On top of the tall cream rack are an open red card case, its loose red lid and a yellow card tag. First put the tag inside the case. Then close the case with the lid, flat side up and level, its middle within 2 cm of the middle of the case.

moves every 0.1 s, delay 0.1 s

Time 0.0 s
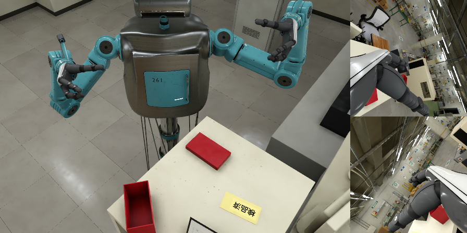C549 R433629403594483469469498405096t515488623i521606624m504606625e376708454 L561613428408483464473461588096t515512623i521394624m504394625e609683472

hold
Lm500502500
Li498500500m500519499
Li496500500m500544485
Li495500500m501556462
Li496500500m502543456
Lm502520467
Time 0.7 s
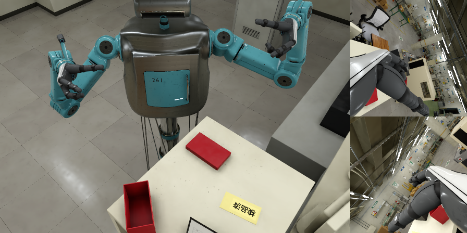C549 R433629403594483469469498405096t515488623i521606624m504606625e376708454 L561613428408483464473461588074t515512623i516395624m505451593e609683472

Lm501505486
Lm500502493
Li500503501m500500495
L500504495499501497500t500494501i500511501
L500510486498503492500t500489502i500516500
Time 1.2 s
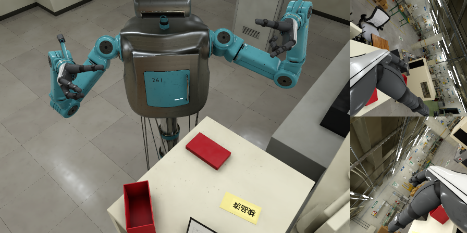C549 R433629403594483469469497405096t515488623i521606624m504606625e376708454 L561613428408484464472462588068t515511623i516399625m506457575e609684472

L500516478497506487500t500488501i500514496
L500520473497507484500t500489500i500511490
L500521471497507482500t500490494i500505492
L500521471496507482500t500490491i499502497
L500522472496507482500t500489499i500508498m500500499
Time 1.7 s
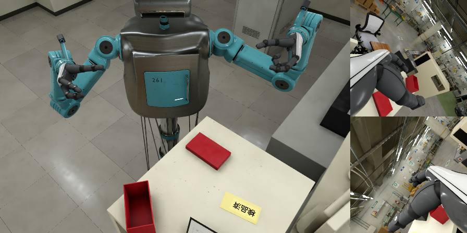C549 R433629403594483469469498405096t515488623i521606624m504606625e376708454 L561626413403513478475476594040t516491619i515416617m506456574e606684468

L499522472496507482500t500503503i500501498m501500500
L499521471496506483500t500502499m500500501
L499521471496506483500t500498495i500499500m500500501
L499522472496507482500t500485494i501509499m500500497
L499522472496507482500t499500496i499499500m500500499
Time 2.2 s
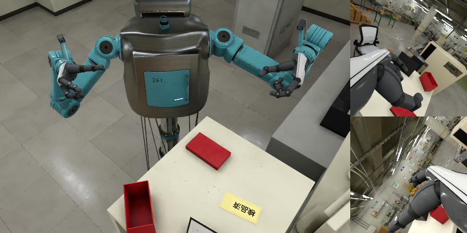C549 R433629403594483469469498405096t515488623i521606624m504606625e376708454 L561637400409539488482489598033t516487617i516421615m506456574e603682462

L499521472496507482500t500501500i500501499
L498521472496507482500t500498500i500503499m500500498
L498521472496506482500t500503498i500496500m500500501
L497522472496506482500
L497522472496507483500
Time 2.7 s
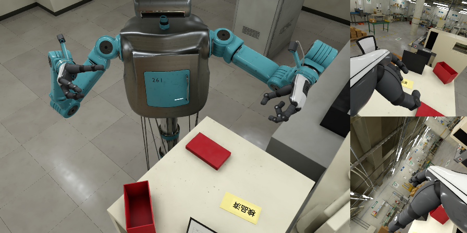C549 R433629403594483469469498405096t515488623i521606624m504606625e376708454 L560651383428569496494500600036t515488615i515418615m506457574e598677454

L498522472496507483500
L498522472496507482500
L497522472496507482500
L497522472496506482500
L497523472495506482500
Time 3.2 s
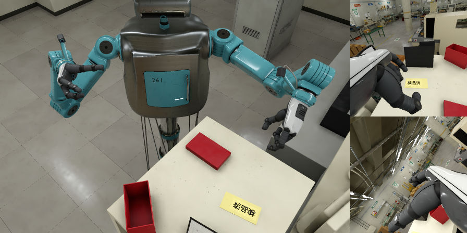C549 R433629403594483469469498405096t515488623i521606624m504606625e376708454 L560663370450587499508506600038t515490614i515417615m506457574e590672447

L497523473495507482500
L497523473496507482500
L497522473496507482500
L497522473496507483500
L497521475496506484500
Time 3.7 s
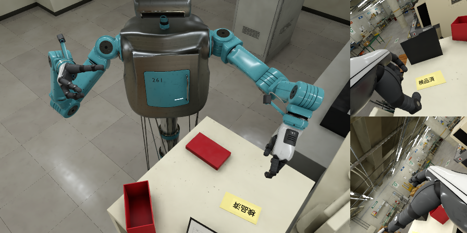C549 R433629403594483469468498405096t515488623i521606624m504606625e376708454 L560675355480598497524508597038t515490614i515417615m506457574e581668440

L497519478496505485500
L499513485497504490500
L500506493
L500501499499500499500
hold
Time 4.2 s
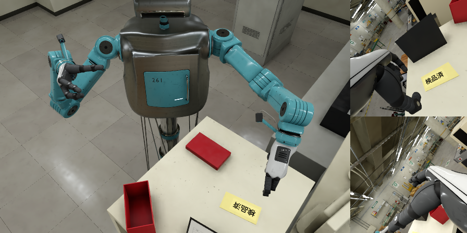C549 R432629403594483469469498405096t515488623i521606624m504606625e376708454 L560681349495600494530507595038t515490614i515417615m506457574e576667437

hold
L499501499500500499500
L497510494499502495500
L495520488498505489500
L493527485497506486500
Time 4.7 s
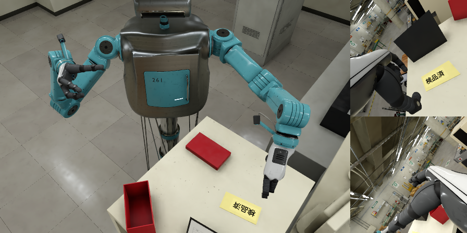C549 R433629403594483469469497405096t515488623i521606624m504606625e376708454 L559685346502600493534506594038t515490614i515417615m506457574e573668436

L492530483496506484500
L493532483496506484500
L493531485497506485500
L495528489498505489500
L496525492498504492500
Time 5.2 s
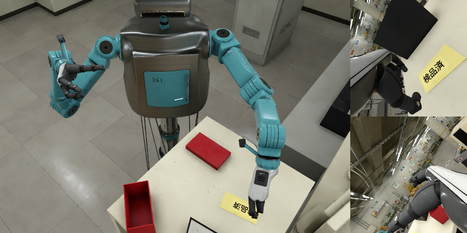C549 R432629403594483469469498405096t515488623i521606624m504606625e376708454 L557701338527595486545501589038t515490614i515417615m506457574e566672434

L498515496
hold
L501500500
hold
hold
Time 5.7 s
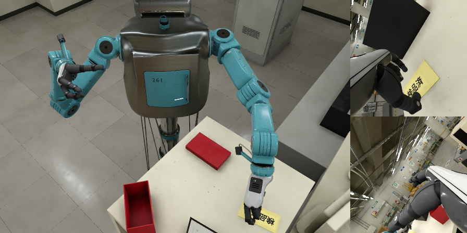C549 R433629403594483469469497405096t515488623i521606624m504606625e376708454 L556705337530594484546500589038t515490614i515417615m506457574e565674433

L510497495498500496500
L521495489496500492500
L526494487495500490500
L525496488495501491500
L519502490496501493500
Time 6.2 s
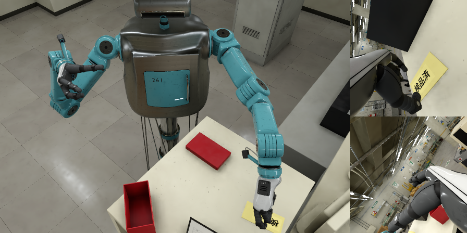C549 R433629403594483469469498405096t515488623i521606624m504606625e376708454 L566703332541588478547500588038t515490614i515417615m506457574e563671433

L513508493497500495500
L507506496
L502503499
L500500500500500499500
hold
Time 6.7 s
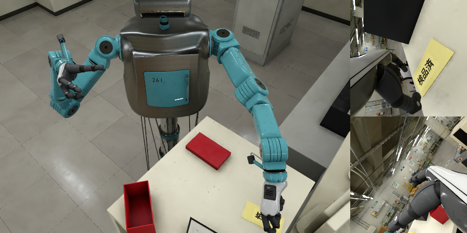C549 R433629403594483469469498405096t515488623i521606624m504606625e376708454 L570705330545586476547500588038t515490614i515417615m506457574e562671432

L501501500
L505509498499500499500
L509517496498500498500
L508519497
L503516499499500499500
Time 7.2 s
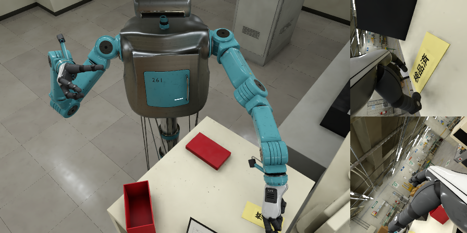C549 R433629403594483469469498405096t515488623i521606624m504606625e376708454 L573710329547584475547500588038t515490614i515417615m506457574e562673432

L500509500
L501508500
hold
Lt504500501
L502508499t504497497i501504496
L502509499t503494493i501506493
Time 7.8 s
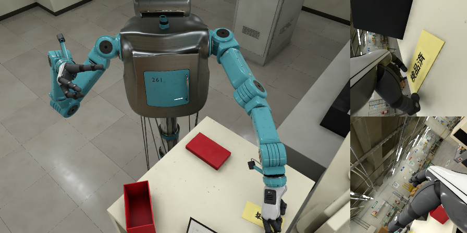C549 R432629404594483469469497405096t515488623i521606624m504606625e376708454 L573711329548584474547500588038t513489613i515417614m506457574e562674432

L501509499
Lt503496496i501504497
L500506499t502499502i501504501
Lt502495502i501509500m500500498
Lt502491501i502513498m500500497
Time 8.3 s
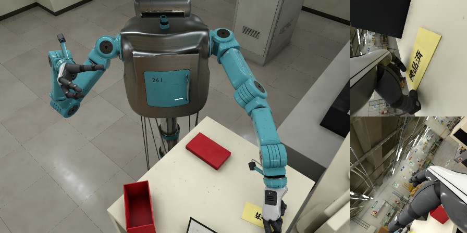C549 R432629404594483469469497405096t515488623i521606624m504606625e376708454 L573712329548584474547501588033t514486608i515419609m506457574e562674432

Lt502489500i502513497m500500497
Lt503488498i502512496m500500497
L502505500m500500497
L501498502500501500500m500500497
L500487503499502499500
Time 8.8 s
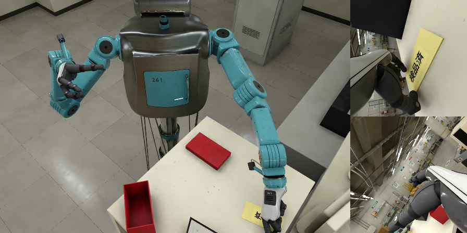C549 R432630403594483469469498405096t515488623i521606624m504606625e376708454 L573711329548584474547500588033t514486609i516420609m506456569e563675433

L497471505497503498500m500500497
L491460506496505497500
L480458507494507496500t501492496i501507498m500500497e517494505
L469459506493509495500t501493496i501506498m500500497
L469471504494508495500t501503499i500502502m500500509
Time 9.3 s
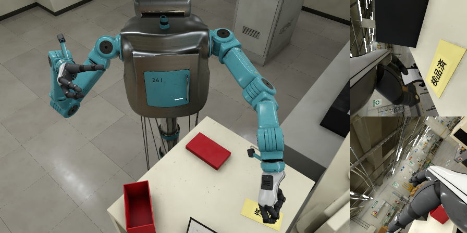C549 R432629403594483469469497405096t515488623i521606624m504606625e376708454 L563690332550577460558505581010t517471605i518436604m506456564e571673436

L483486501t501502501i500502503
Lt501501502i500502503
Li500504501
Lt500496500i500505500
Lt500495500i501505500
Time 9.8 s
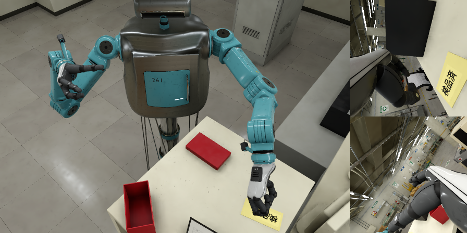C549 R433629403594483469469498405096t515488623i521606624m504606625e376708454 L561689332550575458559505580009t518472606i518439608m506457575e571673436

Lt499504500i499491500
Lt499511501i498484500
Lt498515503i497480503
Lt497513506i498485506
Lt497509505i499491506
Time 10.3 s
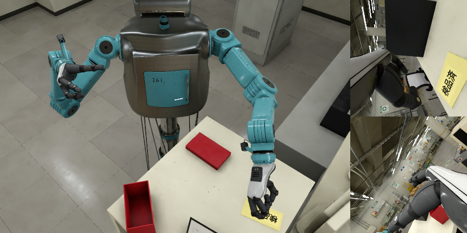C549 R433629403594483469469498405096t515488623i521606624m504606625e376708454 L561689332550576458559505580030t516483609i516421611m506456575e571673436

Lt499506504
Lt500504502
hold
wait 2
L509508500504496503500
L519517499507492507500
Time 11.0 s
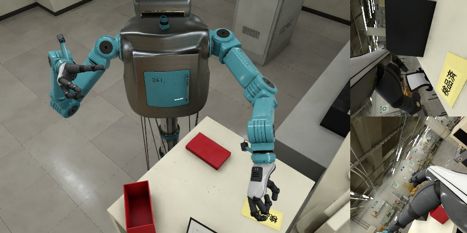C549 R433629403594483469469498405096t515488623i521606624m504606625e376708454 L561689332550576459559505581038t515490614i515417615m506456575e571673435

L524523498509491510500
L524526498509491510500
L519526500508492508500
L513523500505494505500
L506514500502497502500
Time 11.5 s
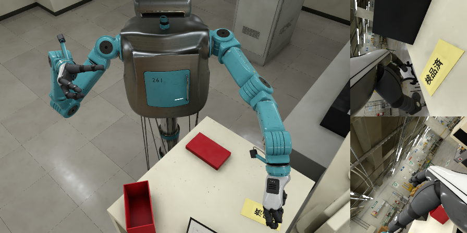C549 R433629403594483469469498405096t515488623i521606624m504606625e376708454 L572702332542588478545500589038t515490614i515417615m506456575e565670433

hold
L501501500500500500500
hold
hold
L499509500
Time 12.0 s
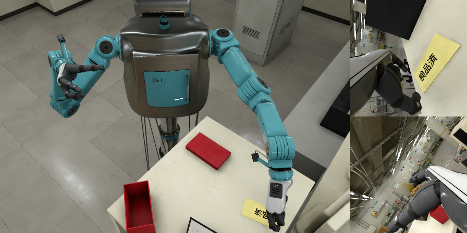C549 R433629403594483469469497405096t515488623i521606624m504606625e376708454 L573705332541589480544500590038t515490614i515417615m506456575e564670433

L499517500
L500519500
L501515500
L501509500
hold
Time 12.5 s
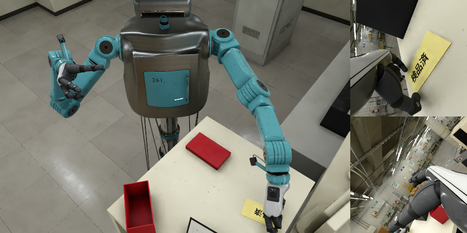C549 R432629404594483469469497405096t515488623i521606624m504606625e376708454 L573711332541589479544501590038t514490613i515417614m506456575e565674433

L501507500t502500501
hold
Lt503500501i501500501
Lt503497497i501503496
L501508500t503495494i501505493
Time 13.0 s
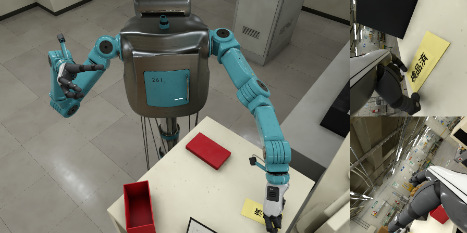C549 R432629404594483469469497405096t515488623i521606624m504606625e376708454 L573711332541589479544500590037t513489613i515417614m506456575e565674433

L501509500
Lt503496496i501505497
Lt501499502i500504501m500500499
L500504499t501495502i501509500m500500497
Lt501491501i501513499
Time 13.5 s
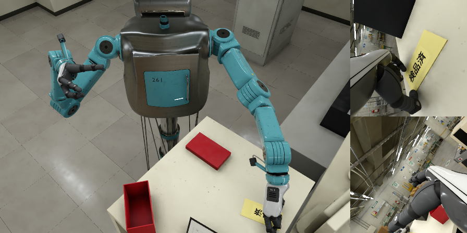C549 R432629404594483469469497405096t515488623i521606624m504606625e376708454 L573712332541589480544500590033t514487609i515420610m506456573e565675433

Lt502488499i502512497m500500497
Lm500500497
Lm500500497
L503502500m500500497
L502499500m500500497
L502495500
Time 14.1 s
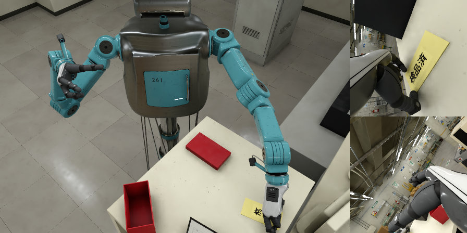C549 R432629403594483469469498405096t515488623i521606624m504606625e376708454 L573711332541589480544500590033t514487610i516421610m506456568e565674433

L501492500m500500497
L500489501
L500489501m500500497
L500488502
L499488502
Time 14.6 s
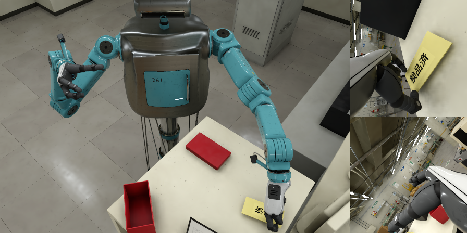C549 R432629403594483469469497405096t515488623i521606624m504606625e376708454 L573706333541589480544500590031t515485610i516422609m507456564e566672433

L500492502m500499499
Lt501493495i501506497m500499499
Lt500508498i500501501m500500511
Lt501504499i500503502
Lt501500501i500502503
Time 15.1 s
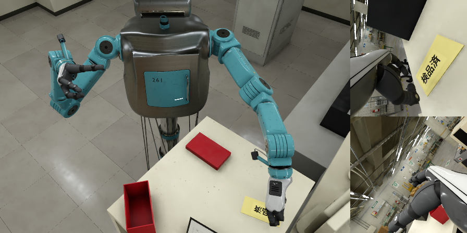C549 R432629403594483469469497405096t515488623i521606624m504606625e376708454 L573704333541589480544500590016t516476606i518433606m507457568e567672434

Lt500499500i500504500
Lt500501500i499493500
Lt498508500i498487499
Lt498513507i498482507
hold
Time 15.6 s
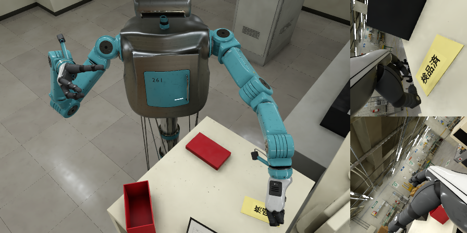C549 R433629403594483469469498405096t515488623i521606624m504606625e376708454 L573704333541589480544500590024t516480607i516427608m507456574e567672434

Li499493506
Lt500503502
Lt500501501
hold
hold
L501502502501498503500
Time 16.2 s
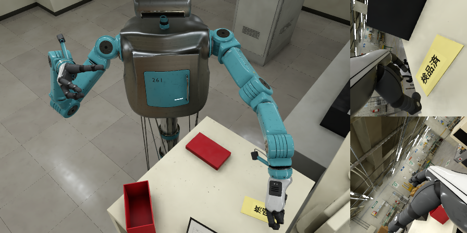C549 R432629403594483469469498405096t515488623i521606624m504606625e376708454 L573704333541589480544500590038t515490614i515417615m507456574e567672434

L502506504502496505500
L502512505502496505500
L501516504502497503500
L501516502501498502500
L500513500
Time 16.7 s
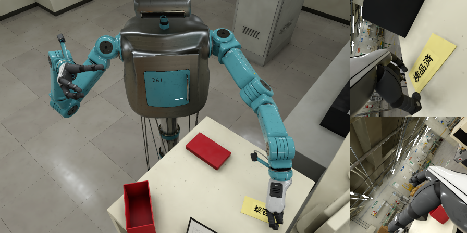C549 R433629403594483469469498405096t515488623i521606624m504606625e376708454 L573710335536592485538501592038t514490614i515417615m507456574e568675434

L500507500
hold
Lt502500501i501500500
Lt503500501
Lt502497497i501503496
L501507499t502495494i501505493
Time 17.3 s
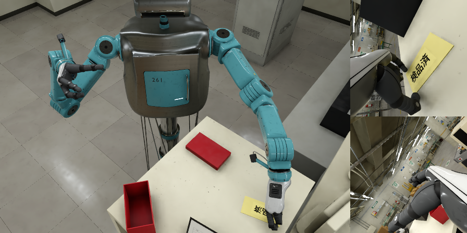C549 R432629404594483469469497405096t515488623i521606624m504606625e376708454 L573711335536592485538500592036t514488612i515418613m507456574e568675434

L500508499t502495494i501505494
Lt502496496i501505497
Lt501500502i500503501
Lt501497502i501507500m500500498
Lt501493501i501510499m500500497
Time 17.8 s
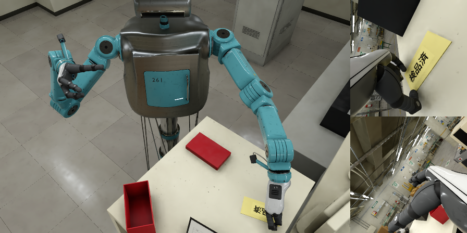C549 R432629404594483469469497405096t515488623i521606624m504606625e376708454 L573712335536592485538501592033t514486609i515420610m507456574e568676435

hold
Lt502492500m500500497
Li501508498m500500497
L501504503501500502500t502493500i501507499m500500497
L500504507502500505500t502494500m500500497
L498503512504500509500t502495500i501506499m500500497
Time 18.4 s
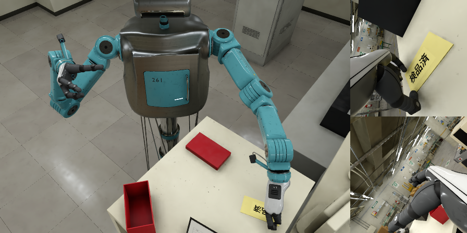C549 R432629403594483469469498405096t515488623i521606624m504606625e376708454 L573712336534593485538500592033t513486610i515420610m507456569e569676435

L497503516505501512500m500500497
L496504519506501513500m500500497
L495504520507500514500t503496500i501505499m500500497
L495504518507500513500
L496504516506500512500m500499499
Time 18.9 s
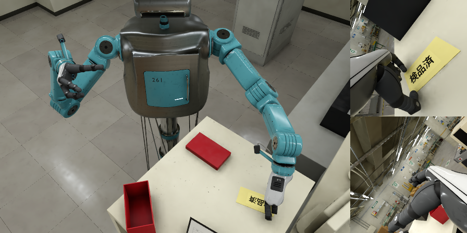C549 R432629403594483469469497405096t515488623i521606624m504606625e376708454 L570712345513599494539501592033t514486610i515420610m507456564e576680439

L496504514505500510500
L498504511504500507500
L499504506502500504500i500505499
Lt500496500
hold
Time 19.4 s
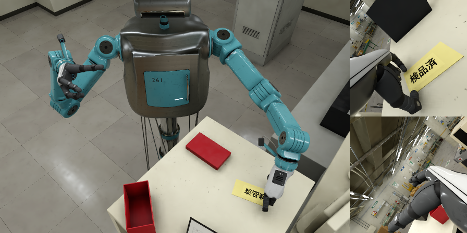C549 R432629403594483469469497405096t515488623i521606624m504606625e376708454 L568712350500600499539501592034t515486610i515420610m507455564e579682440

L500504501501500500500
Lt501496500m500501501
Lm500501502
L500505501m500501503
L500502501
L500499501
L500495500m500500501
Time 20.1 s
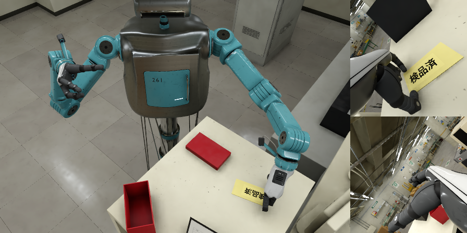C549 R432629403594483469469497405096t515488623i521606624m504606625e376708454 L568712350500600500538500592033t514486610i515420609m507456567e579682440

L500492500
L500490500t501496496i501504497
L500489500t501502498i501503499m500500507
L500491500t501500497i501506499
L500495500t501497499i500504501
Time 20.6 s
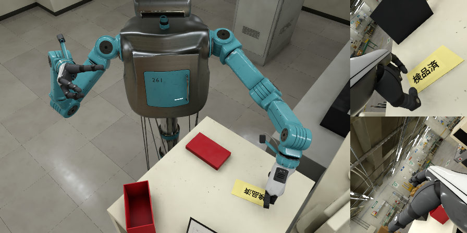C549 R432629403594483469469497405096t515488623i521606624m504606625e376708454 L568707350500600500539500592025t516482607i517428607m507456571e579679440

Lt501495499i500505500
Li500505501
L500500500t501497500i501505500
Lt500501500i499494500
Lt499507501i499487500
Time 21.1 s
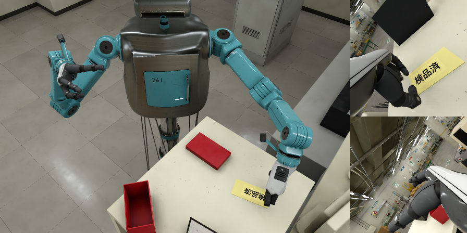C549 R433629403594483469469498405096t515488623i521606624m504606625e376708454 L568706350500600500539500592016t517477606i518435608m507456574e578679440

Lt498512507i498483507
Lt498510506
hold
Lt499503502
hold
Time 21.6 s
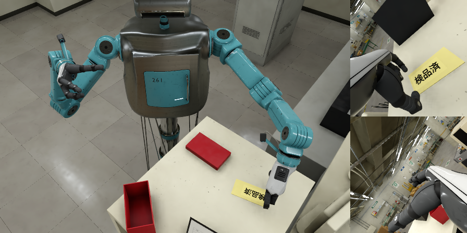C549 R433629403594483469469498405096t515488623i521606624m504606625e376708454 L568706350500600500539500592037t515489613i515417615m507456574e578679440

Lt500501501
hold
hold
L490501504500501500500
L480502508500502500500
L478506509500503500500
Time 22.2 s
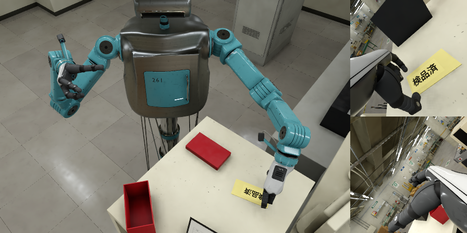C549 R433629403594483469469498405096t515488623i521606624m504606625e376708454 L564707352500600500540500592038t515490614i515417615m507456574e579681440

L482510507
L490512504
L496512501
L500509500
hold
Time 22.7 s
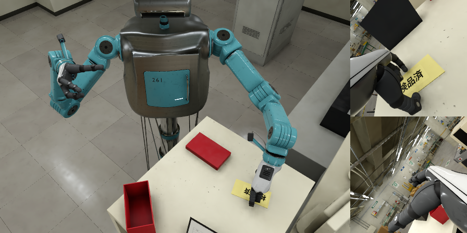C549 R432629404594483469469497405096t515488623i521606624m504606625e376708454 L559711354500600499541501591038t515490613i515417615m507456574e579686442

Lt501500501
hold
Lt501497497i500503496
L500507499t502494494i501505493
L500507499
L500505499t501496496i501504497
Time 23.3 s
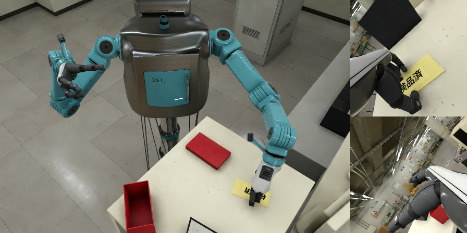C549 R433629403594483469469498405096t515488623i521606624m504606625e376708454 L559712354500600500541500591033t516486608i516418609m507456574e579686442

Lt499499502i500504501
Lt498496502i500508501m500500497
Lt499493502i501511500
Lm500500497
Lt500492499i501510497m500500497
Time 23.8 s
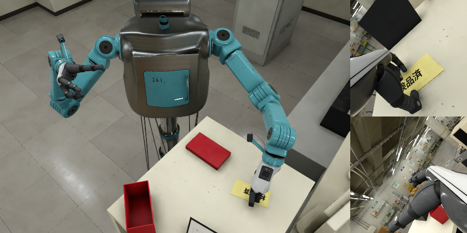C549 R432629403594483469469497405096t515488623i521606624m504606625e376708454 L558712354500600500541500591033t515486610i516420611m507456571e579686442

L502505501i501509497m500500497
L505505504501496500500t500493499m500500497
L510504508501490500500t500494500i501508498m500500497
L514504512500485500500m500500497
L517504515500482500500m500500497
L517504516500481500500t500495500m500500497
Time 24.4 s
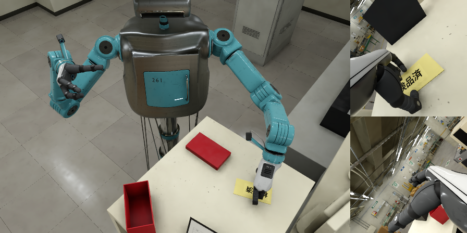C549 R432629403594483469469498405096t515488623i521606624m504606625e376708454 L562712357500600500527500596033t515486610i515419610m507456566e585689446

L517504516500480500500
L517504516500480500500i501507499m500499498
L517504516501480500500
L517504516501480500500
L517504516500480500500
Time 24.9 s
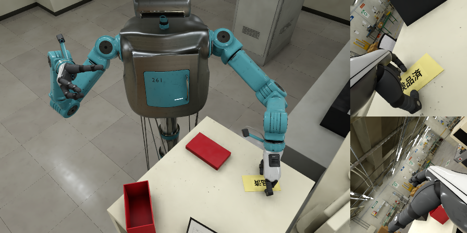C549 R432629403594483469469498405096t515488623i521606624m504606625e376708454 L571712366500600500487500599034t515486610i516419610m507455563e591693453

L518504516500480500500
L517504516500481500500
L517504516500481500500
L517504516501480500500i501508498
L518504516501480500500
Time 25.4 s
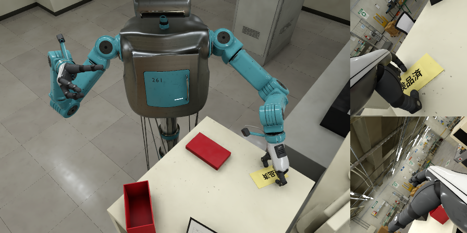C549 R432629403594483469469497405096t515488623i521606624m504606625e376708454 L579712374500600500454500589034t516486610i516419610m507455563e595695457

L518504516501480500500
L516504515500482499500t499495500i501507499e506499506
L514504513500484499500
L512504511500487500500
L509504508501490500500
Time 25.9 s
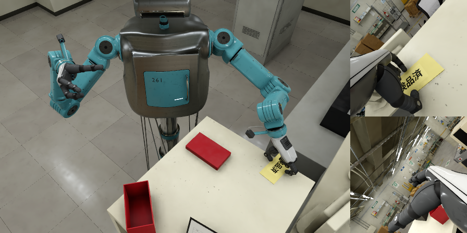C549 R432629403594483469469498405096t515488623i521606624m504606625e376708454 L586712381500600499431500572034t516486610i516419610m507455563e597694460

L506504505
hold
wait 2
L502502501t499497500i500504499
L501499501t499500500i500501500
L501496500t500501502i500499502
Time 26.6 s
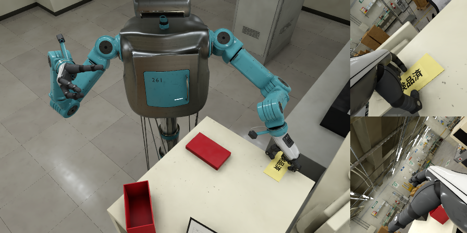C549 R432629403594483469469498405096t515488623i521606624m504606625e376708454 L587712383500600500426500567034t516486610i516419610m507455563e597694460

L501492500t499502503i500498503
L503489504t501502504i500496505m500500501
L507487509t500504506i500495507m500501505
L511487513500499500500m500502507
L513489515500498500500m500502508
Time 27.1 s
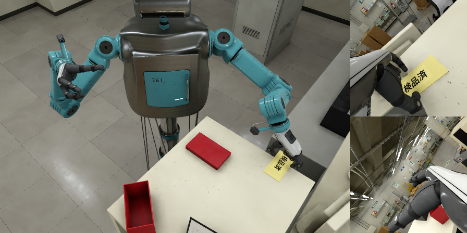C549 R432629403594483469469498405096t515488623i521606624m504606625e376708454 L590706386500600500426500567041t515491616i516414618m507456567e599692461

L509494511m500500506
Lt500501501m500499504
hold
L500500499
Li499500500m500500501
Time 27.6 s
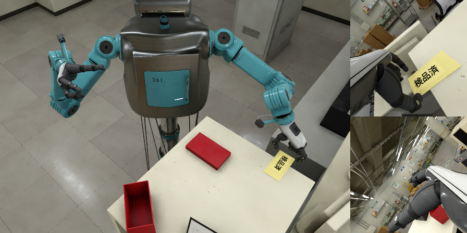C549 R432629403594483469469498405096t515488623i521606624m504606625e376708454 L592705389500600500425500566042t516492618i516413619m507456573e601692463

hold
Lt500501500i500499501m500500501
Lt500505503i501495504m499500512
Lt502511505i503488506m498491532
Lt498515505i505485504m498463547
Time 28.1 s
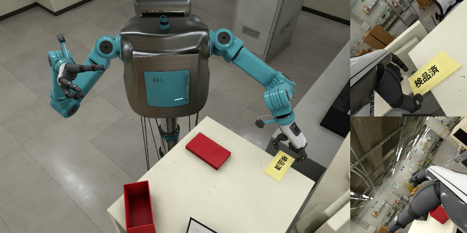C549 R433629403594483469469498405096t515488623i521606624m504606625e376708454 L593705389500600500425500566047t516495620i516410622m506457581e601692463

Lt499514502i505488501m498440538
Lt501508501m499446520
Lt500505499i502497500m500472503
Lm500489499
hold
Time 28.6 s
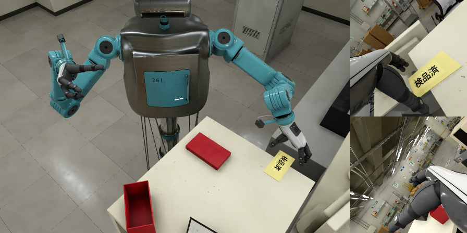C549 R433629403594483469469498405096t515488623i521606624m504606625e376708454 L593705389500600500425500566096t516511623i521394624m504397626e601692463

hold
hold
hold
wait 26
L501502500t500492501i500506501m500503500
L502504500500501500500t500486501i500512501m500509500
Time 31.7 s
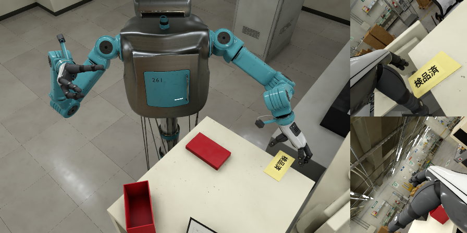C549 R432629403594483469469498405096t515488623i521606624m504606625e376708454 L593705389500600500425500566096t515511623i521396625m504394625e601692463

L502506500t500485501i500515501m500513500
L502507500t500493500i500507500m500513500
L501508501t500496500i500505500m500506500
L500507500t500498500i499500500m501500500
L500506500t500493500i500503500m501500500
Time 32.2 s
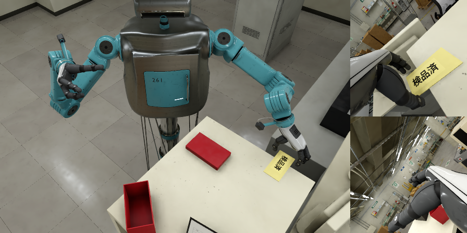C549 R433629403594483469469498405096t515488623i521606624m504606625e376708454 L593708389500600500426500567073t515497624i521409625m504408625e602693465

L500505500t500499500i500501500m500503500
L500504500
L500503500
hold
hold
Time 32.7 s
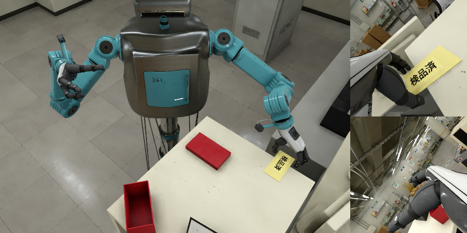C549 R432629403594483469469498405096t515488623i521606624m504606625e376708454 L593710389500600500426500567070t515495624i521411625m504411625e602694466

hold
L500500500t500494500i500505500m500505500
L500501500
Lt500494500i500505500m500505500
L500501500t500495500i500505500m500505500
Lt500495500i500505500m500505500
Lt500500501i500505500m500500501
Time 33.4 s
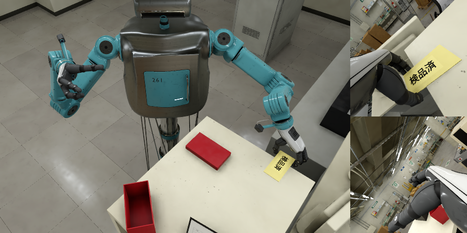C549 R433629403594483469469498405096t515488623i521606624m504606625e376708454 L593711389500600500426500567057t515489624i521417625m504417625e602694466

Lt500497500i500501500m501500500
Lt501491500i500503500m500502500
Lt501485499i500506500m500504499
Li500508499
Lt501487498i500510499m500506499
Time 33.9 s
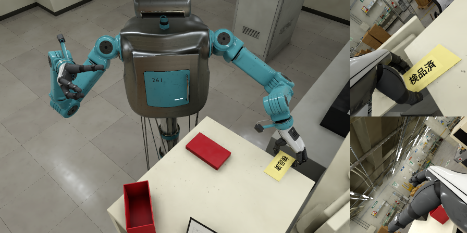C549 R433629403594483469469498405096t515488623i521606624m504606625e376708454 L593711389500600500426500567048t515483624i521420625m504420625e602694466

L500497500t500489498i499511498m500505499
L500494500t501488498i499510499m500505499
L499491498
L497490497t501490499i500506500m500504500
L495489495t500494499i500505500m500505500
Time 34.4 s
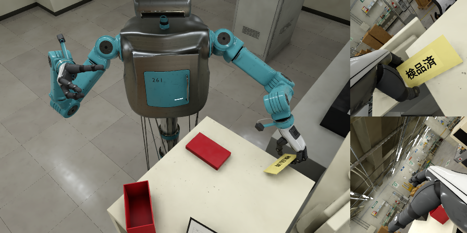C549 R433629403594483469469497405096t515488623i521606624m504606625e376708454 L593708388500600500425500567029t516472623i520430624m504426624e601693464

L495489494t499503502i501500501m500502501
L497493496t499503502i500501501m500503501
Lt499502502i500502501m500503501
L500499500t500498501m500504501
Lt500496500i500504500m500504500
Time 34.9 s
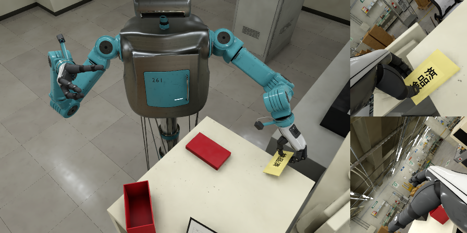C549 R432629403594483469469498405096t515488623i521606624m504606625e376708454 L592704387500600500426500567025t515472624i521434625m504431625e600691461

Lt500495500i500505500m500505500
Lt500495500i500505500m500505500
Lt500503500i500498500m499500500
Lt500511500i500490500m500493500
Lt500520499i500482499m500486500
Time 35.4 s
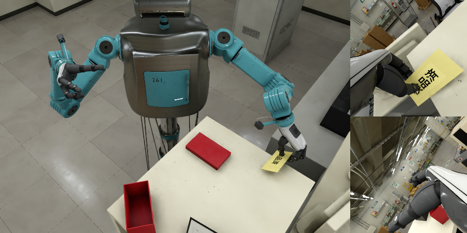C549 R432629403594483469469498405096t515488623i521606624m504606625e376708454 L591704387500600500426500567018t515469625i521437625m504436625e599691461

Lt500520499i500482500m500483500
Lt500513500m500487500
Lt500506500
hold
hold
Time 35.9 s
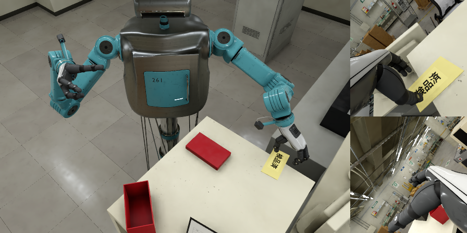C549 R432629403594483469469498405096t515488623i521606624m504606625e376708454 L591704387500600500426500567058t515490624i521417625m504417625e600691461

hold
hold
L498500504500497500500t500504500i500496500m500496500
L497500509500494500500t500506500i500493500m500493500
L496501511500492500500m500494500e502499502
L496503511500493500500e504496503
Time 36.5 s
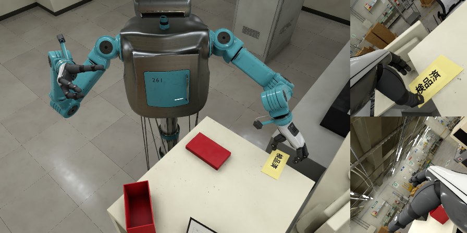C549 R432629403594483469469498405096t515488623i521606624m504606625e376708454 L590704389500600500421500561069t515495624i521411625m504411625e600692462

L497506507500495500500e504497504
L498509504e503499504
L499512501e503500504
L500513500e504500505
L500511500
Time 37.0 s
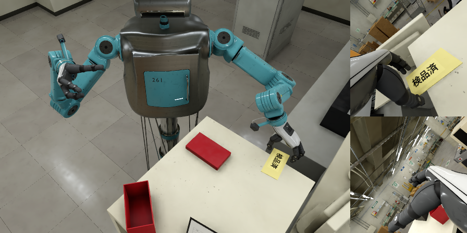C549 R433629403594483469469498405096t515488623i521606624m504606625e376708454 L590710392500600500418500558070t515496624i521410625m504410625e602691464

L500509500
L500506500
hold
L500501500
hold
hold
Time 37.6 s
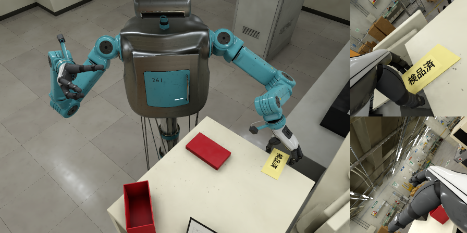C549 R433629403594483469469498405096t515488623i521606624m504606625e376708454 L589712392500600500418500558070t515496624i521410625m504410625e602692465

hold
Lt500494500i500505500m500505500
hold
Lt500494500m500505500
Lt500495500i500505500m500505500
Lt500495500i500505500m500505500
Li500505500m500505500
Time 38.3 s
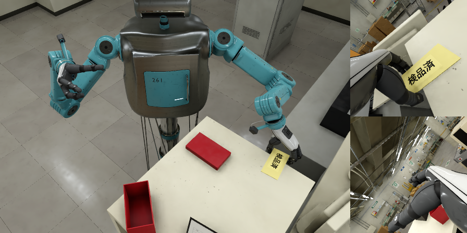C549 R433629403594483469469498405096t515488623i521606624m504606625e376708454 L589712392500600500418500558057t515489624i521417625m504417625e602692465

Lt500496500i500505500m500505500
Lt500501500i501500500m500505500
Li500499500m500505500
Lm500505500
Lm500505500
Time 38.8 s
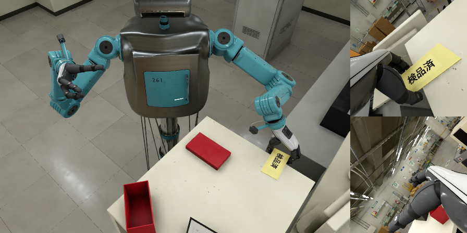C549 R433629403594483469469498405096t515488623i521606624m504606625e376708454 L589712392500600500418500558051t515488624i521419625m504424625e602692465

Lm500505500
Lm500505500
Lm500505500
Lm500506500
Lt500496500i500502500m500501500
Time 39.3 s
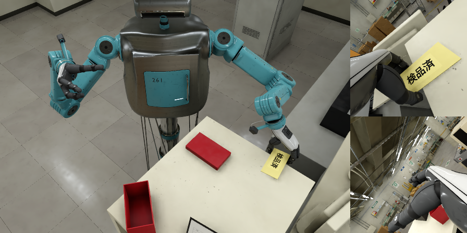C549 R433629403594483469469498405096t515488623i521606624m504606625e376708454 L589712392500600500418500558048t515489624i521419625m504431626e602692465

Lt500488499i500506499m500502499
Lt501481498i500511499m500503498
Lt501481497i500511498m500506497
Lt501482497i500511499m500510497
hold
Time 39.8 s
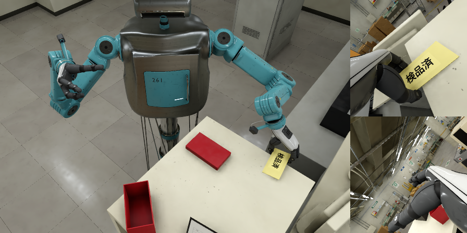C549 R433629403594483469469498405096t515488623i521606624m504606625e376708454 L589712392500600500418500558039t516482624i521424625m504433624e602692465

L500499500t500483497i500510499
Lt501488498i500508499m500505500
Lt501487497
Lt502486497i499507499
Lt502485496m500503500
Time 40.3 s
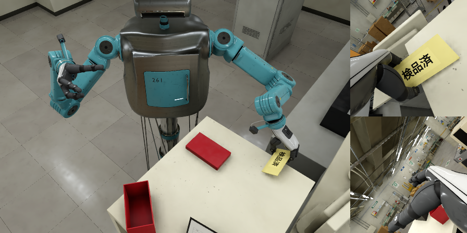C549 R433629403594483469469498405096t515488623i521606624m504606625e376708454 L589712392500600500418500558021t515474623i521433624m504442623e602692465

hold
L500499500
L500496500
L500492500
L500490499
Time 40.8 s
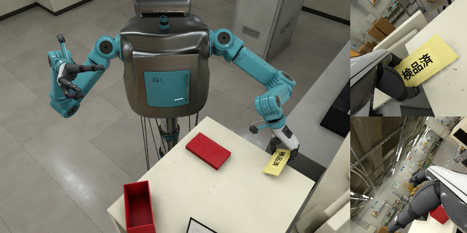C549 R433629403594483469469498405096t515488623i521606624m504606625e376708454 L589711392500600500418500558021t516474624i520434624m504444624e602691465

L498488498e499492494
L496487496e500486493
L496489496e500487494
hold
hold
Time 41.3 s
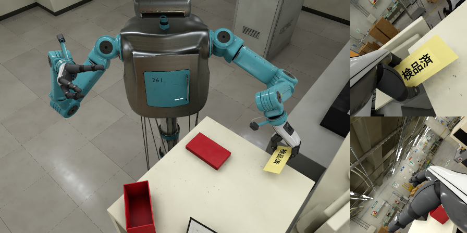C549 R432629403594483469469498405096t515488623i521606624m504606625e376708454 L588705390500600500418500558021t516474624i520434624m504444624e602687462

hold
L492493493500501499500t501487497i500504500e497490492
L482486487500503497500t501488497i501503500m500501500e493481484
L472482483500508493500e487482479
L465482482500512489500t501489498e481485475
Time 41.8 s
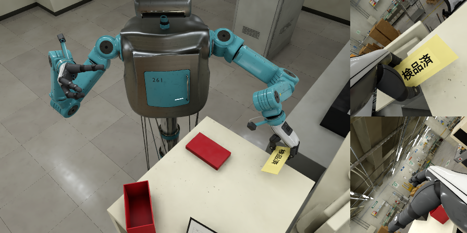C549 R433629403594483469469498405096t515488623i521606624m504606625e376708454 L583701387503600500420503560021t516474624i521433624m504443624e599681456

L461482483500514487500i500503500
L461483484500514487500t501489498
L462484485499514487500
L462485485499514487500
L463485485500514487500
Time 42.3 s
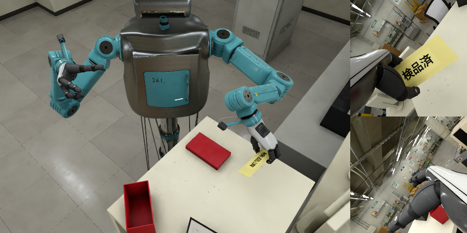C549 R433629403594483469469498405096t515488623i521606624m504606625e376708454 L562691377529596495443521580022t515475624i521432625m504443624e586675444

L463486486500514487500
L463486486500515487500
L463486486499515487500e476486487
L464486487499514487500e476483488
L464487487500514487500
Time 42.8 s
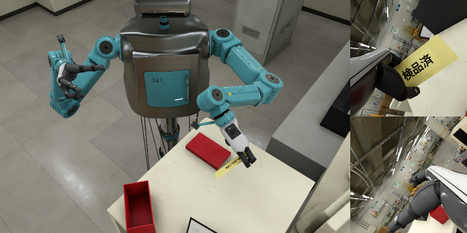C549 R433629403594483469469498405096t515488623i521606624m504606625e376708454 L545684369547587486469531590022t515475624i521432625m504443624e573668436

L464487487500515486500
L464486487500515487500
L464486487499514487500
L465487488499514487500
L465488488500515487500
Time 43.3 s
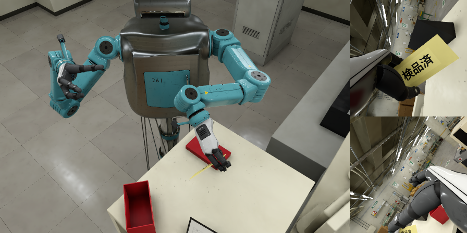C549 R433629403594483469469498405096t515488623i521606624m504606625e376708454 L527676362562573472502534594022t515475624i521432625m504443624e559662432

L465487488500515487500
L465488487500514487500
L465487487499514487500e477486499
L465488488499515487500e477487499
L465488488500515487500
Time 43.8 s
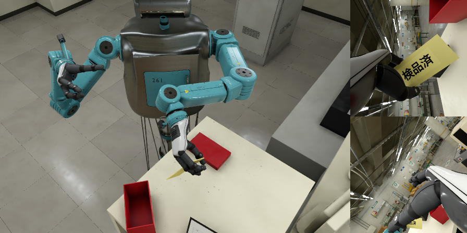C549 R432629403594483469469498405096t515488623i521606624m504606625e376708454 L508669354569557455534530589022t515475624i521432625m504443624e547656431

L466489488500515487500
L466488487500515487500
L466488487500515487500
L466488487499515487500
L466489487499515487500
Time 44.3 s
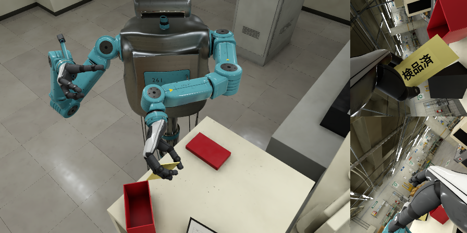C549 R433629403594483469469498405096t515488623i521606624m504606625e376708454 L490662347566540437562517576022t516475624i521432625m504443624e534653432

L467490487500514487500
L468492487500514487500
L470494488500513488500
L476501490500510491500
L484507492499507495500
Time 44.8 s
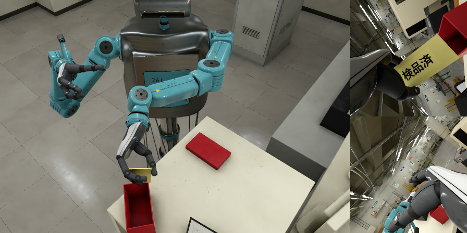C549 R432629403594483469469498405096t515488623i521606624m504606625e376708454 L473657339557526422581500559022t516475624i521432625m504443624e520652435

L493507495499504497500
L498503498500502499500
hold
hold
L501512501499499501500
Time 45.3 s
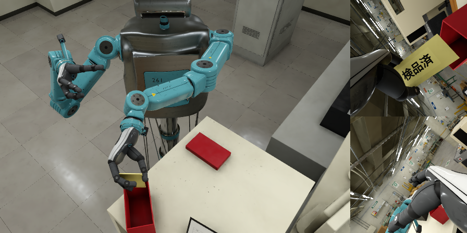C549 R433629403594483469469498405096t515488623i521606624m504606625e376708454 L469659337554523419584497555022t516475624i521432625m504443624e518654435

L501525502498498501500t502489497i499503499m501501499e506509496
L501534503
L501537504500499500500
L500536504
L499531504
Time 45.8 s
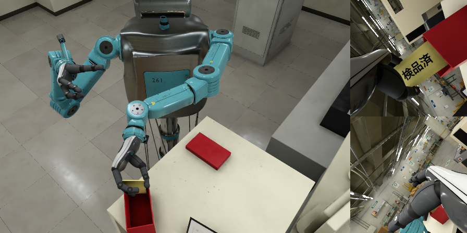C549 R433629403594483469469498405096t515488623i521606624m504606625e376708454 L470674339555523420583499556021t516474624i521432624m505444623e522661433

L499524503e502519498
L500518502
L500510501
hold
hold
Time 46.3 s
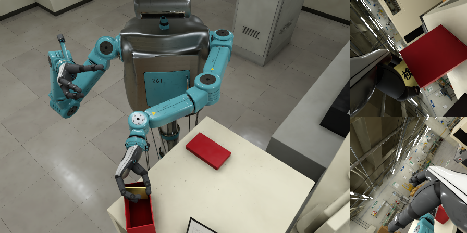C549 R433629403594483469469498405096t515488623i521606624m504606625e376708454 L470684340555523420583499556021t517474624i521432624m505444623e523667433

hold
Lt500495499i500501500
L500499500t499500500i500499500m500501500
Lt500501500m500499500
L500498500t500501500i500498500m500498500
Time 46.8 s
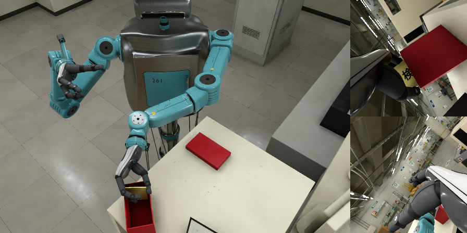C549 R433629403594483469469498405096t515488623i521606624m504606625e376708454 L469684340555523420583499556024t516477624i521431624m505444623e523667433

L500497500t500501500i500498500m500497500
L500496500t500502500i500497500m500496500
L500494500t500508500i500490501m500486501
L500491500t500515500i500482501m500480502
L500486500t499518500i500480501m500476502
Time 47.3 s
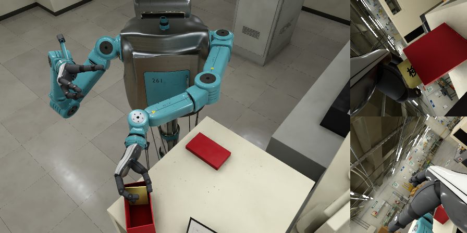C549 R433629403594483469469498405096t515488623i521606624m504606625e376708454 L469681340555523420583499556044t516484624i521421625m505430624e523665433

L500483500t499519500i500481500m500479501
L500480500t500515501i500486500m500477500
L500481500t500515499i500490500m500480500
L500488500i500493499
Li500496499
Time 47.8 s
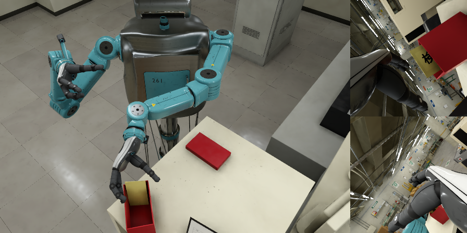C549 R432629403594483469469497405096t515488623i521606624m504606625e376708454 L470672340555523420583499556096t515509624i521397625m505397626e522661433

Li500499500
L500500500
L500500503
L502501514
L504502528i500499500
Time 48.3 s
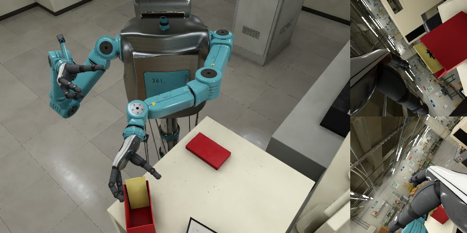C549 R432630403594483469469498405096t515488623i521606624m504606625e376708454 L469672343555523420583499556096t515511623i521397625m505396626e524661432

L507504540
L508506547500499500500e527496496
L507510545e519499497
L506515538
L505520523
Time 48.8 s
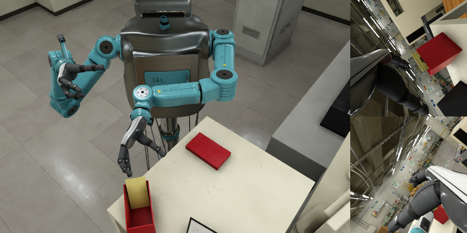C549 R433629403594483469469497405096t515488623i521606624m504606625e376708454 L473676365555522419583499556096t515511623i521396625m505396626e537661430

L505519509
L505515496
L504508489
L503502484
L503498481
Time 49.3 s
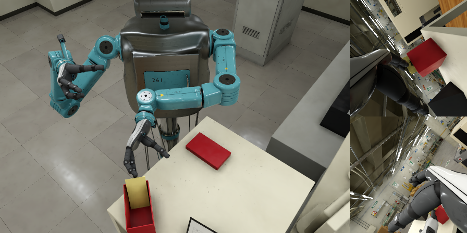C549 R433629403594483469469498405096t515488623i521606624m504606625e376708454 L475682363556522420582499557096t515511623i521396625m505396626e538665430

L503496479
L504497478
L505498477
L505499478
L503498484e496496500
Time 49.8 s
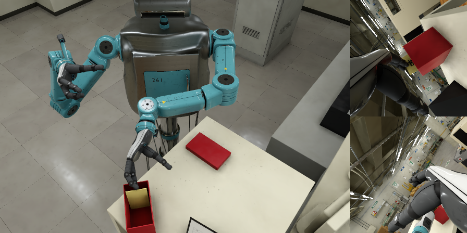C549 R433629403594483469469498405096t515488623i521606624m504606625e376708454 L478681350556523420582499557096t515511623i521396625m505396626e537665430

L501494491
L500486498
L500481502
L500487502
L500495501
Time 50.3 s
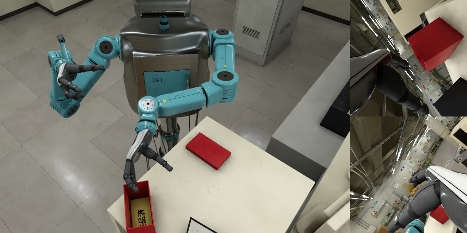C549 R433629403594483469469497405096t515488623i521606624m504606625e376708454 L478675349556522420582499557096t515511623i521396625m505396626e537661430

hold
hold
hold
Li499500500m499506500
Li497499500m499529494
Lt500501500i496499499m501553473
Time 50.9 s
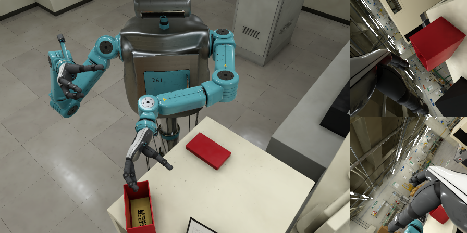C549 R433629403594483469469498405096t515488623i521606624m504606625e376708454 L478674349556522420582499557095t515511623i520395625m504405625e537661430

Li496499499m502551456
Lt500501500m499530460
Lm500512473
Li498494498m501503492
Lm501501494
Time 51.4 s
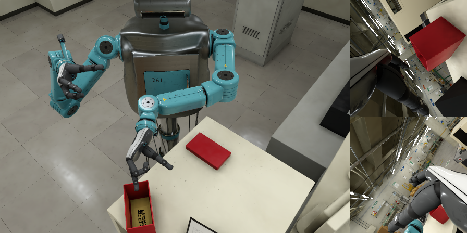C549 R433629403594483469469498405096t515488623i521606624m504606625e376708454 L478675349556522420582499557070t515512623i516398625m506456577e537661430

L501501502t500499500i499498499
L507504512502499502500
L515507523505497504500
L523510534507495506500
L528513541508494507500
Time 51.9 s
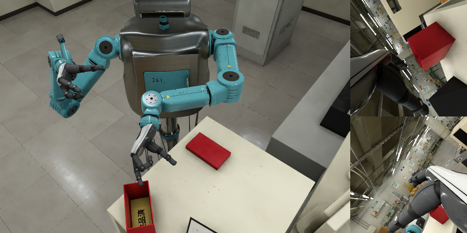C549 R432629403594483470469498405096t515488623i521606624m504606625e376708454 L483677358557530423580500560070t515511623i515396624m506456574e544662430

L530514544508493508500e532503502
L530514544508493508500
L529514544509493507500
L530515544509493507500
L531516543509493507500
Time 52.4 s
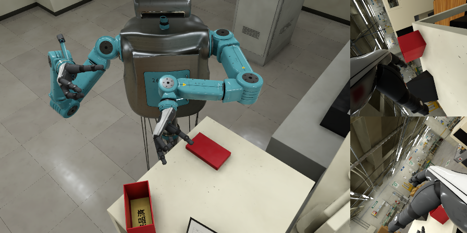C549 R432629403594483470469498405096t515488623i521606624m504606625e376708454 L499686382559548435574501568070t515511623i515396624m506456574e560666432

L531517542509493507500
L530519540508493507500
L528520535507494506500e524506509
L523522522506496504500e523499509
L517521510504497503500e518500508
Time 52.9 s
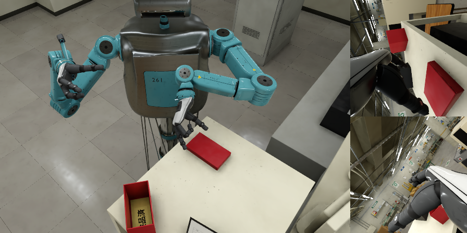C549 R432629403594483469469497405096t515488623i521606624m504606625e376708455 L513696401558562447567501574070t515511623i515396624m506456574e574670436

L509514503e509505504
L503505500
hold
hold
hold
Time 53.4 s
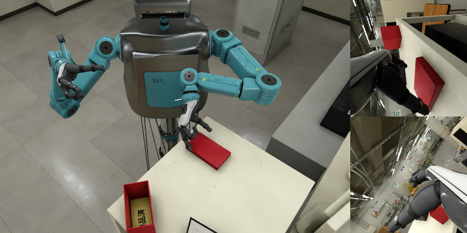C549 R432629403594483469469498405096t515488623i521606624m504606625e376708454 L516700402558564449566500575070t515511623i515396624m506456574e576671437

hold
hold
hold
hold
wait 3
L505506495
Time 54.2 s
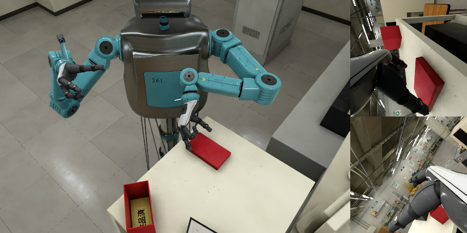C549 R433629403594483469469498405096t515488623i521606624m504606625e376708454 L516700402558564450566500575070t515511623i515396624m506456574e576671437

L510511491
L514513489
L514513489
L511511490
L508508493
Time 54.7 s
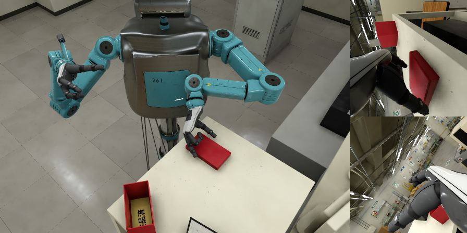C549 R433629403594483469469498405096t515488623i521606624m504606625e376708454 L521706397558564450566500575070t515511623i515396624m506456574e582675441

L504504496500500500500
hold
hold
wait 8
L500501500t500491501i500509501
Li500510501
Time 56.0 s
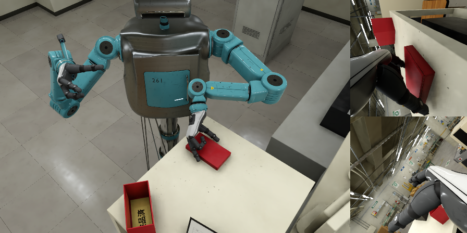C549 R433629403594483469469498405096t515488623i521606624m504606625e376708454 L523707396558564450566500575069t515511623i515396624m506456574e583675442

L500502500t500492501
Lt500494500i500506500
Lt500494501i500506501
Lt501485501i501515501m500500498
Lt501476501i501524501m500500497
Lt501474500i501526500m500500497
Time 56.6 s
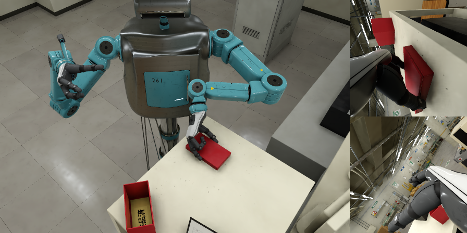C549 R432629403594483469469498405096t515488623i521606624m504606625e376708454 L523707396558564450566500575055t515501624i515407625m506456572e583676442

Lt502473499i502527499m500500497
Lm500500497
L500499500m500500497
L500490501m500500497
L499479500500502500500
L491470492500505500500t500473500m500500497
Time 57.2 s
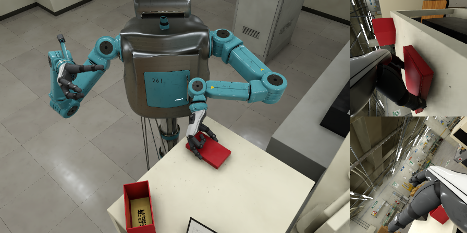C549 R433629403594483469469498405096t515488623i521606624m504606625e376708454 L523703396557564449566500575054t516501624i515407625m506456567e584673442

L482467482499508500500e491480494
L474471473498510501500e487482492
L470477468498511501500t501473500m500499497
L468482466499511501500
L468484465499512501500
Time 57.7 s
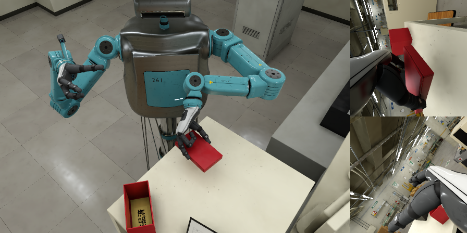C549 R432629403594483469469498405096t515488623i521606624m504606625e376708454 L509690382547564439578502562055t515501624i516408625m507455563e576666438

L467487465498512501500
L467488464498512501500
L467489464498512502500
L467490464498512502500
L466490463497511501500
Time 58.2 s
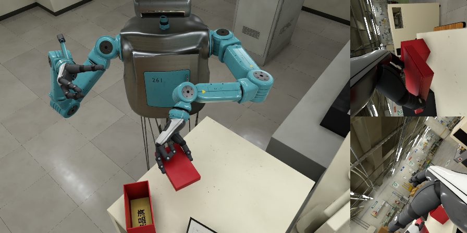C549 R432629403594483469468498405096t515488623i521606624m504606625e376708454 L491683362532563430589504545055t515501624i516408625m507455563e563664433

L466490463497511501500
L466491464498512501500e465493495
L468492464498512501500
L471494467498510501500
L474497472498509501500e460495501
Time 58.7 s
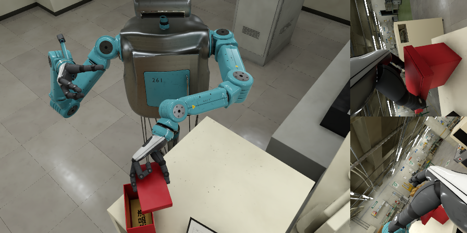C549 R432629403594483469468498405096t515488623i521606624m504606625e376708454 L473679343517562423596507526055t515501624i516408625m507455563e543661430

L481501479498507501500e468494502
L488504486499504501500e478497504
L494504493499502501500e487499501
hold
hold
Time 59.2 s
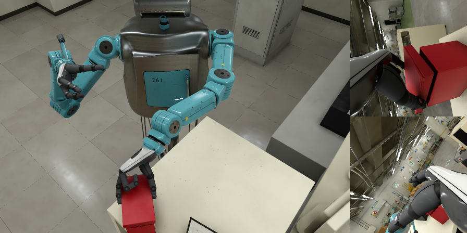C549 R432629403594483469469498405096t515488623i521606624m504606625e376708454 L467680336510560421598508519055t515501624i516408625m507455563e532659431

hold
L501505500
L501509501499500500500
L501510501t503473500i501526499
L500508500
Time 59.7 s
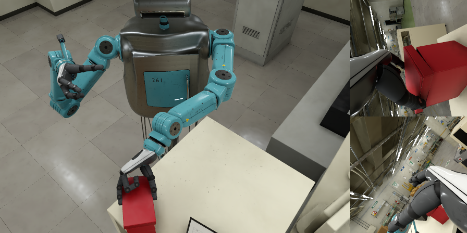C549 R432629403594483469469498405096t515488623i521606624m504606625e376708454 L467682336510560420598509519055t515501624i516408625m507455563e534661431

L498505499
L497504498501500499500
L498505498503500497500
L499508499504500496500t500473499
L499510500504500496500
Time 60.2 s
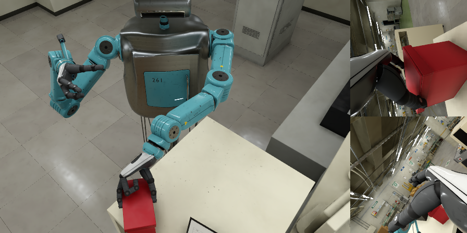C549 R432629403594483469469498405096t515488623i521606624m504606625e376708454 L467686336512562423598505519055t517501624i515408625m507455563e530662431

L500510501503500497500
L500506501
L501503500501500499500
hold
hold
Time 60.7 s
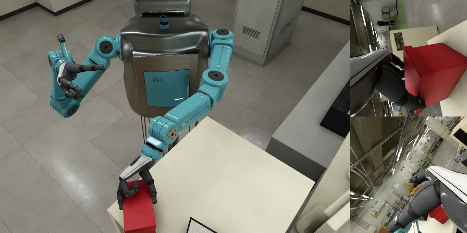C549 R432629403594483469469497405096t515488623i521606624m504606625e376708454 L467688336514564424598501519055t514501624i514407625m507455563e527662432

Lt502479501i501520501
L500501499t501493501i501507501
Lt500501500i500499500
L500499500i500499500
L499495506t500501500i500498500
L498489512t500502500i500498500
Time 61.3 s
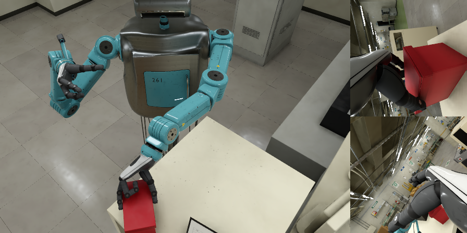C549 R432630403594483469469498405096t515488623i521606624m504606625e376708454 L466687337514564425598501519058t514503624i514405625m507455563e528662431

L499481519t500505500i500495500m500501502
L500474523t501509499i501491499m500501506
L502470523i501491499m500502507
L503470520i501495499m500501507e518479503
L503474516m500500506
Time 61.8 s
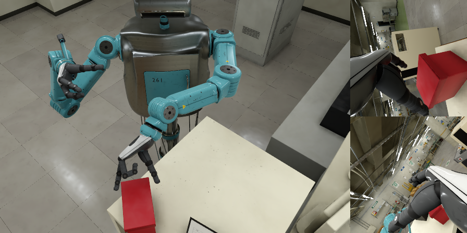C549 R433629403594483469469497405096t515488623i521606624m504606625e376708454 L467674348514564424598501519071t515512623i515395624m507457570e539653431

L503479512
L502488507
Lm500500501
hold
hold
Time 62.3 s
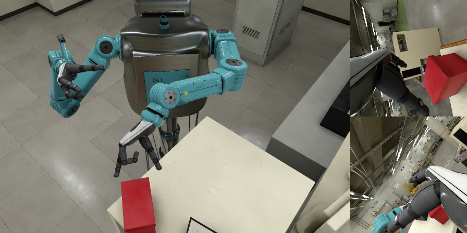C549 R433629403594483469469498405096t515488623i521606624m504606625e376708454 L468668351514564424598501519072t515513623i515394624m507457574e541650432

L499500500
hold
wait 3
L499500500
hold
hold
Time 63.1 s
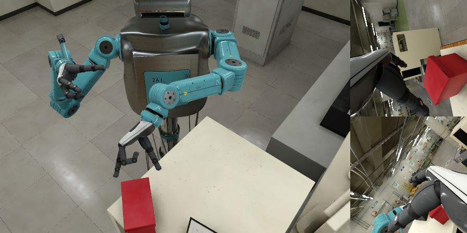C549 R433629403594483469469498405096t515488623i521606624m504606625e376708454 L467668351514564425598501519072t515513623i515394624m507457574e541650432

hold
hold
hold
hold
hold
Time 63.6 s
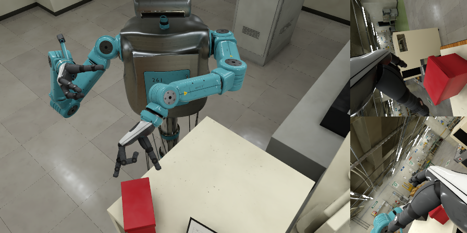C549 R433629403594483469469498405096t515488623i521606624m504606625e376708454 L467668351514564424598501519072t515513623i515394624m507457574e541650432

hold
hold
hold
hold
hold
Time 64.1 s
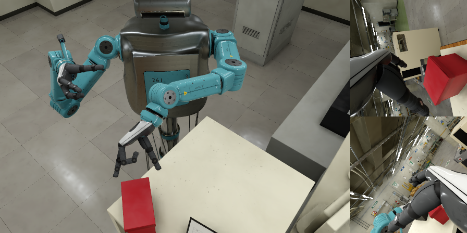C549 R432629403594483469469498405096t515488623i521606624m504606625e376708454 L467668351514564424598501519072t515513623i515394624m507457574e541650432

done
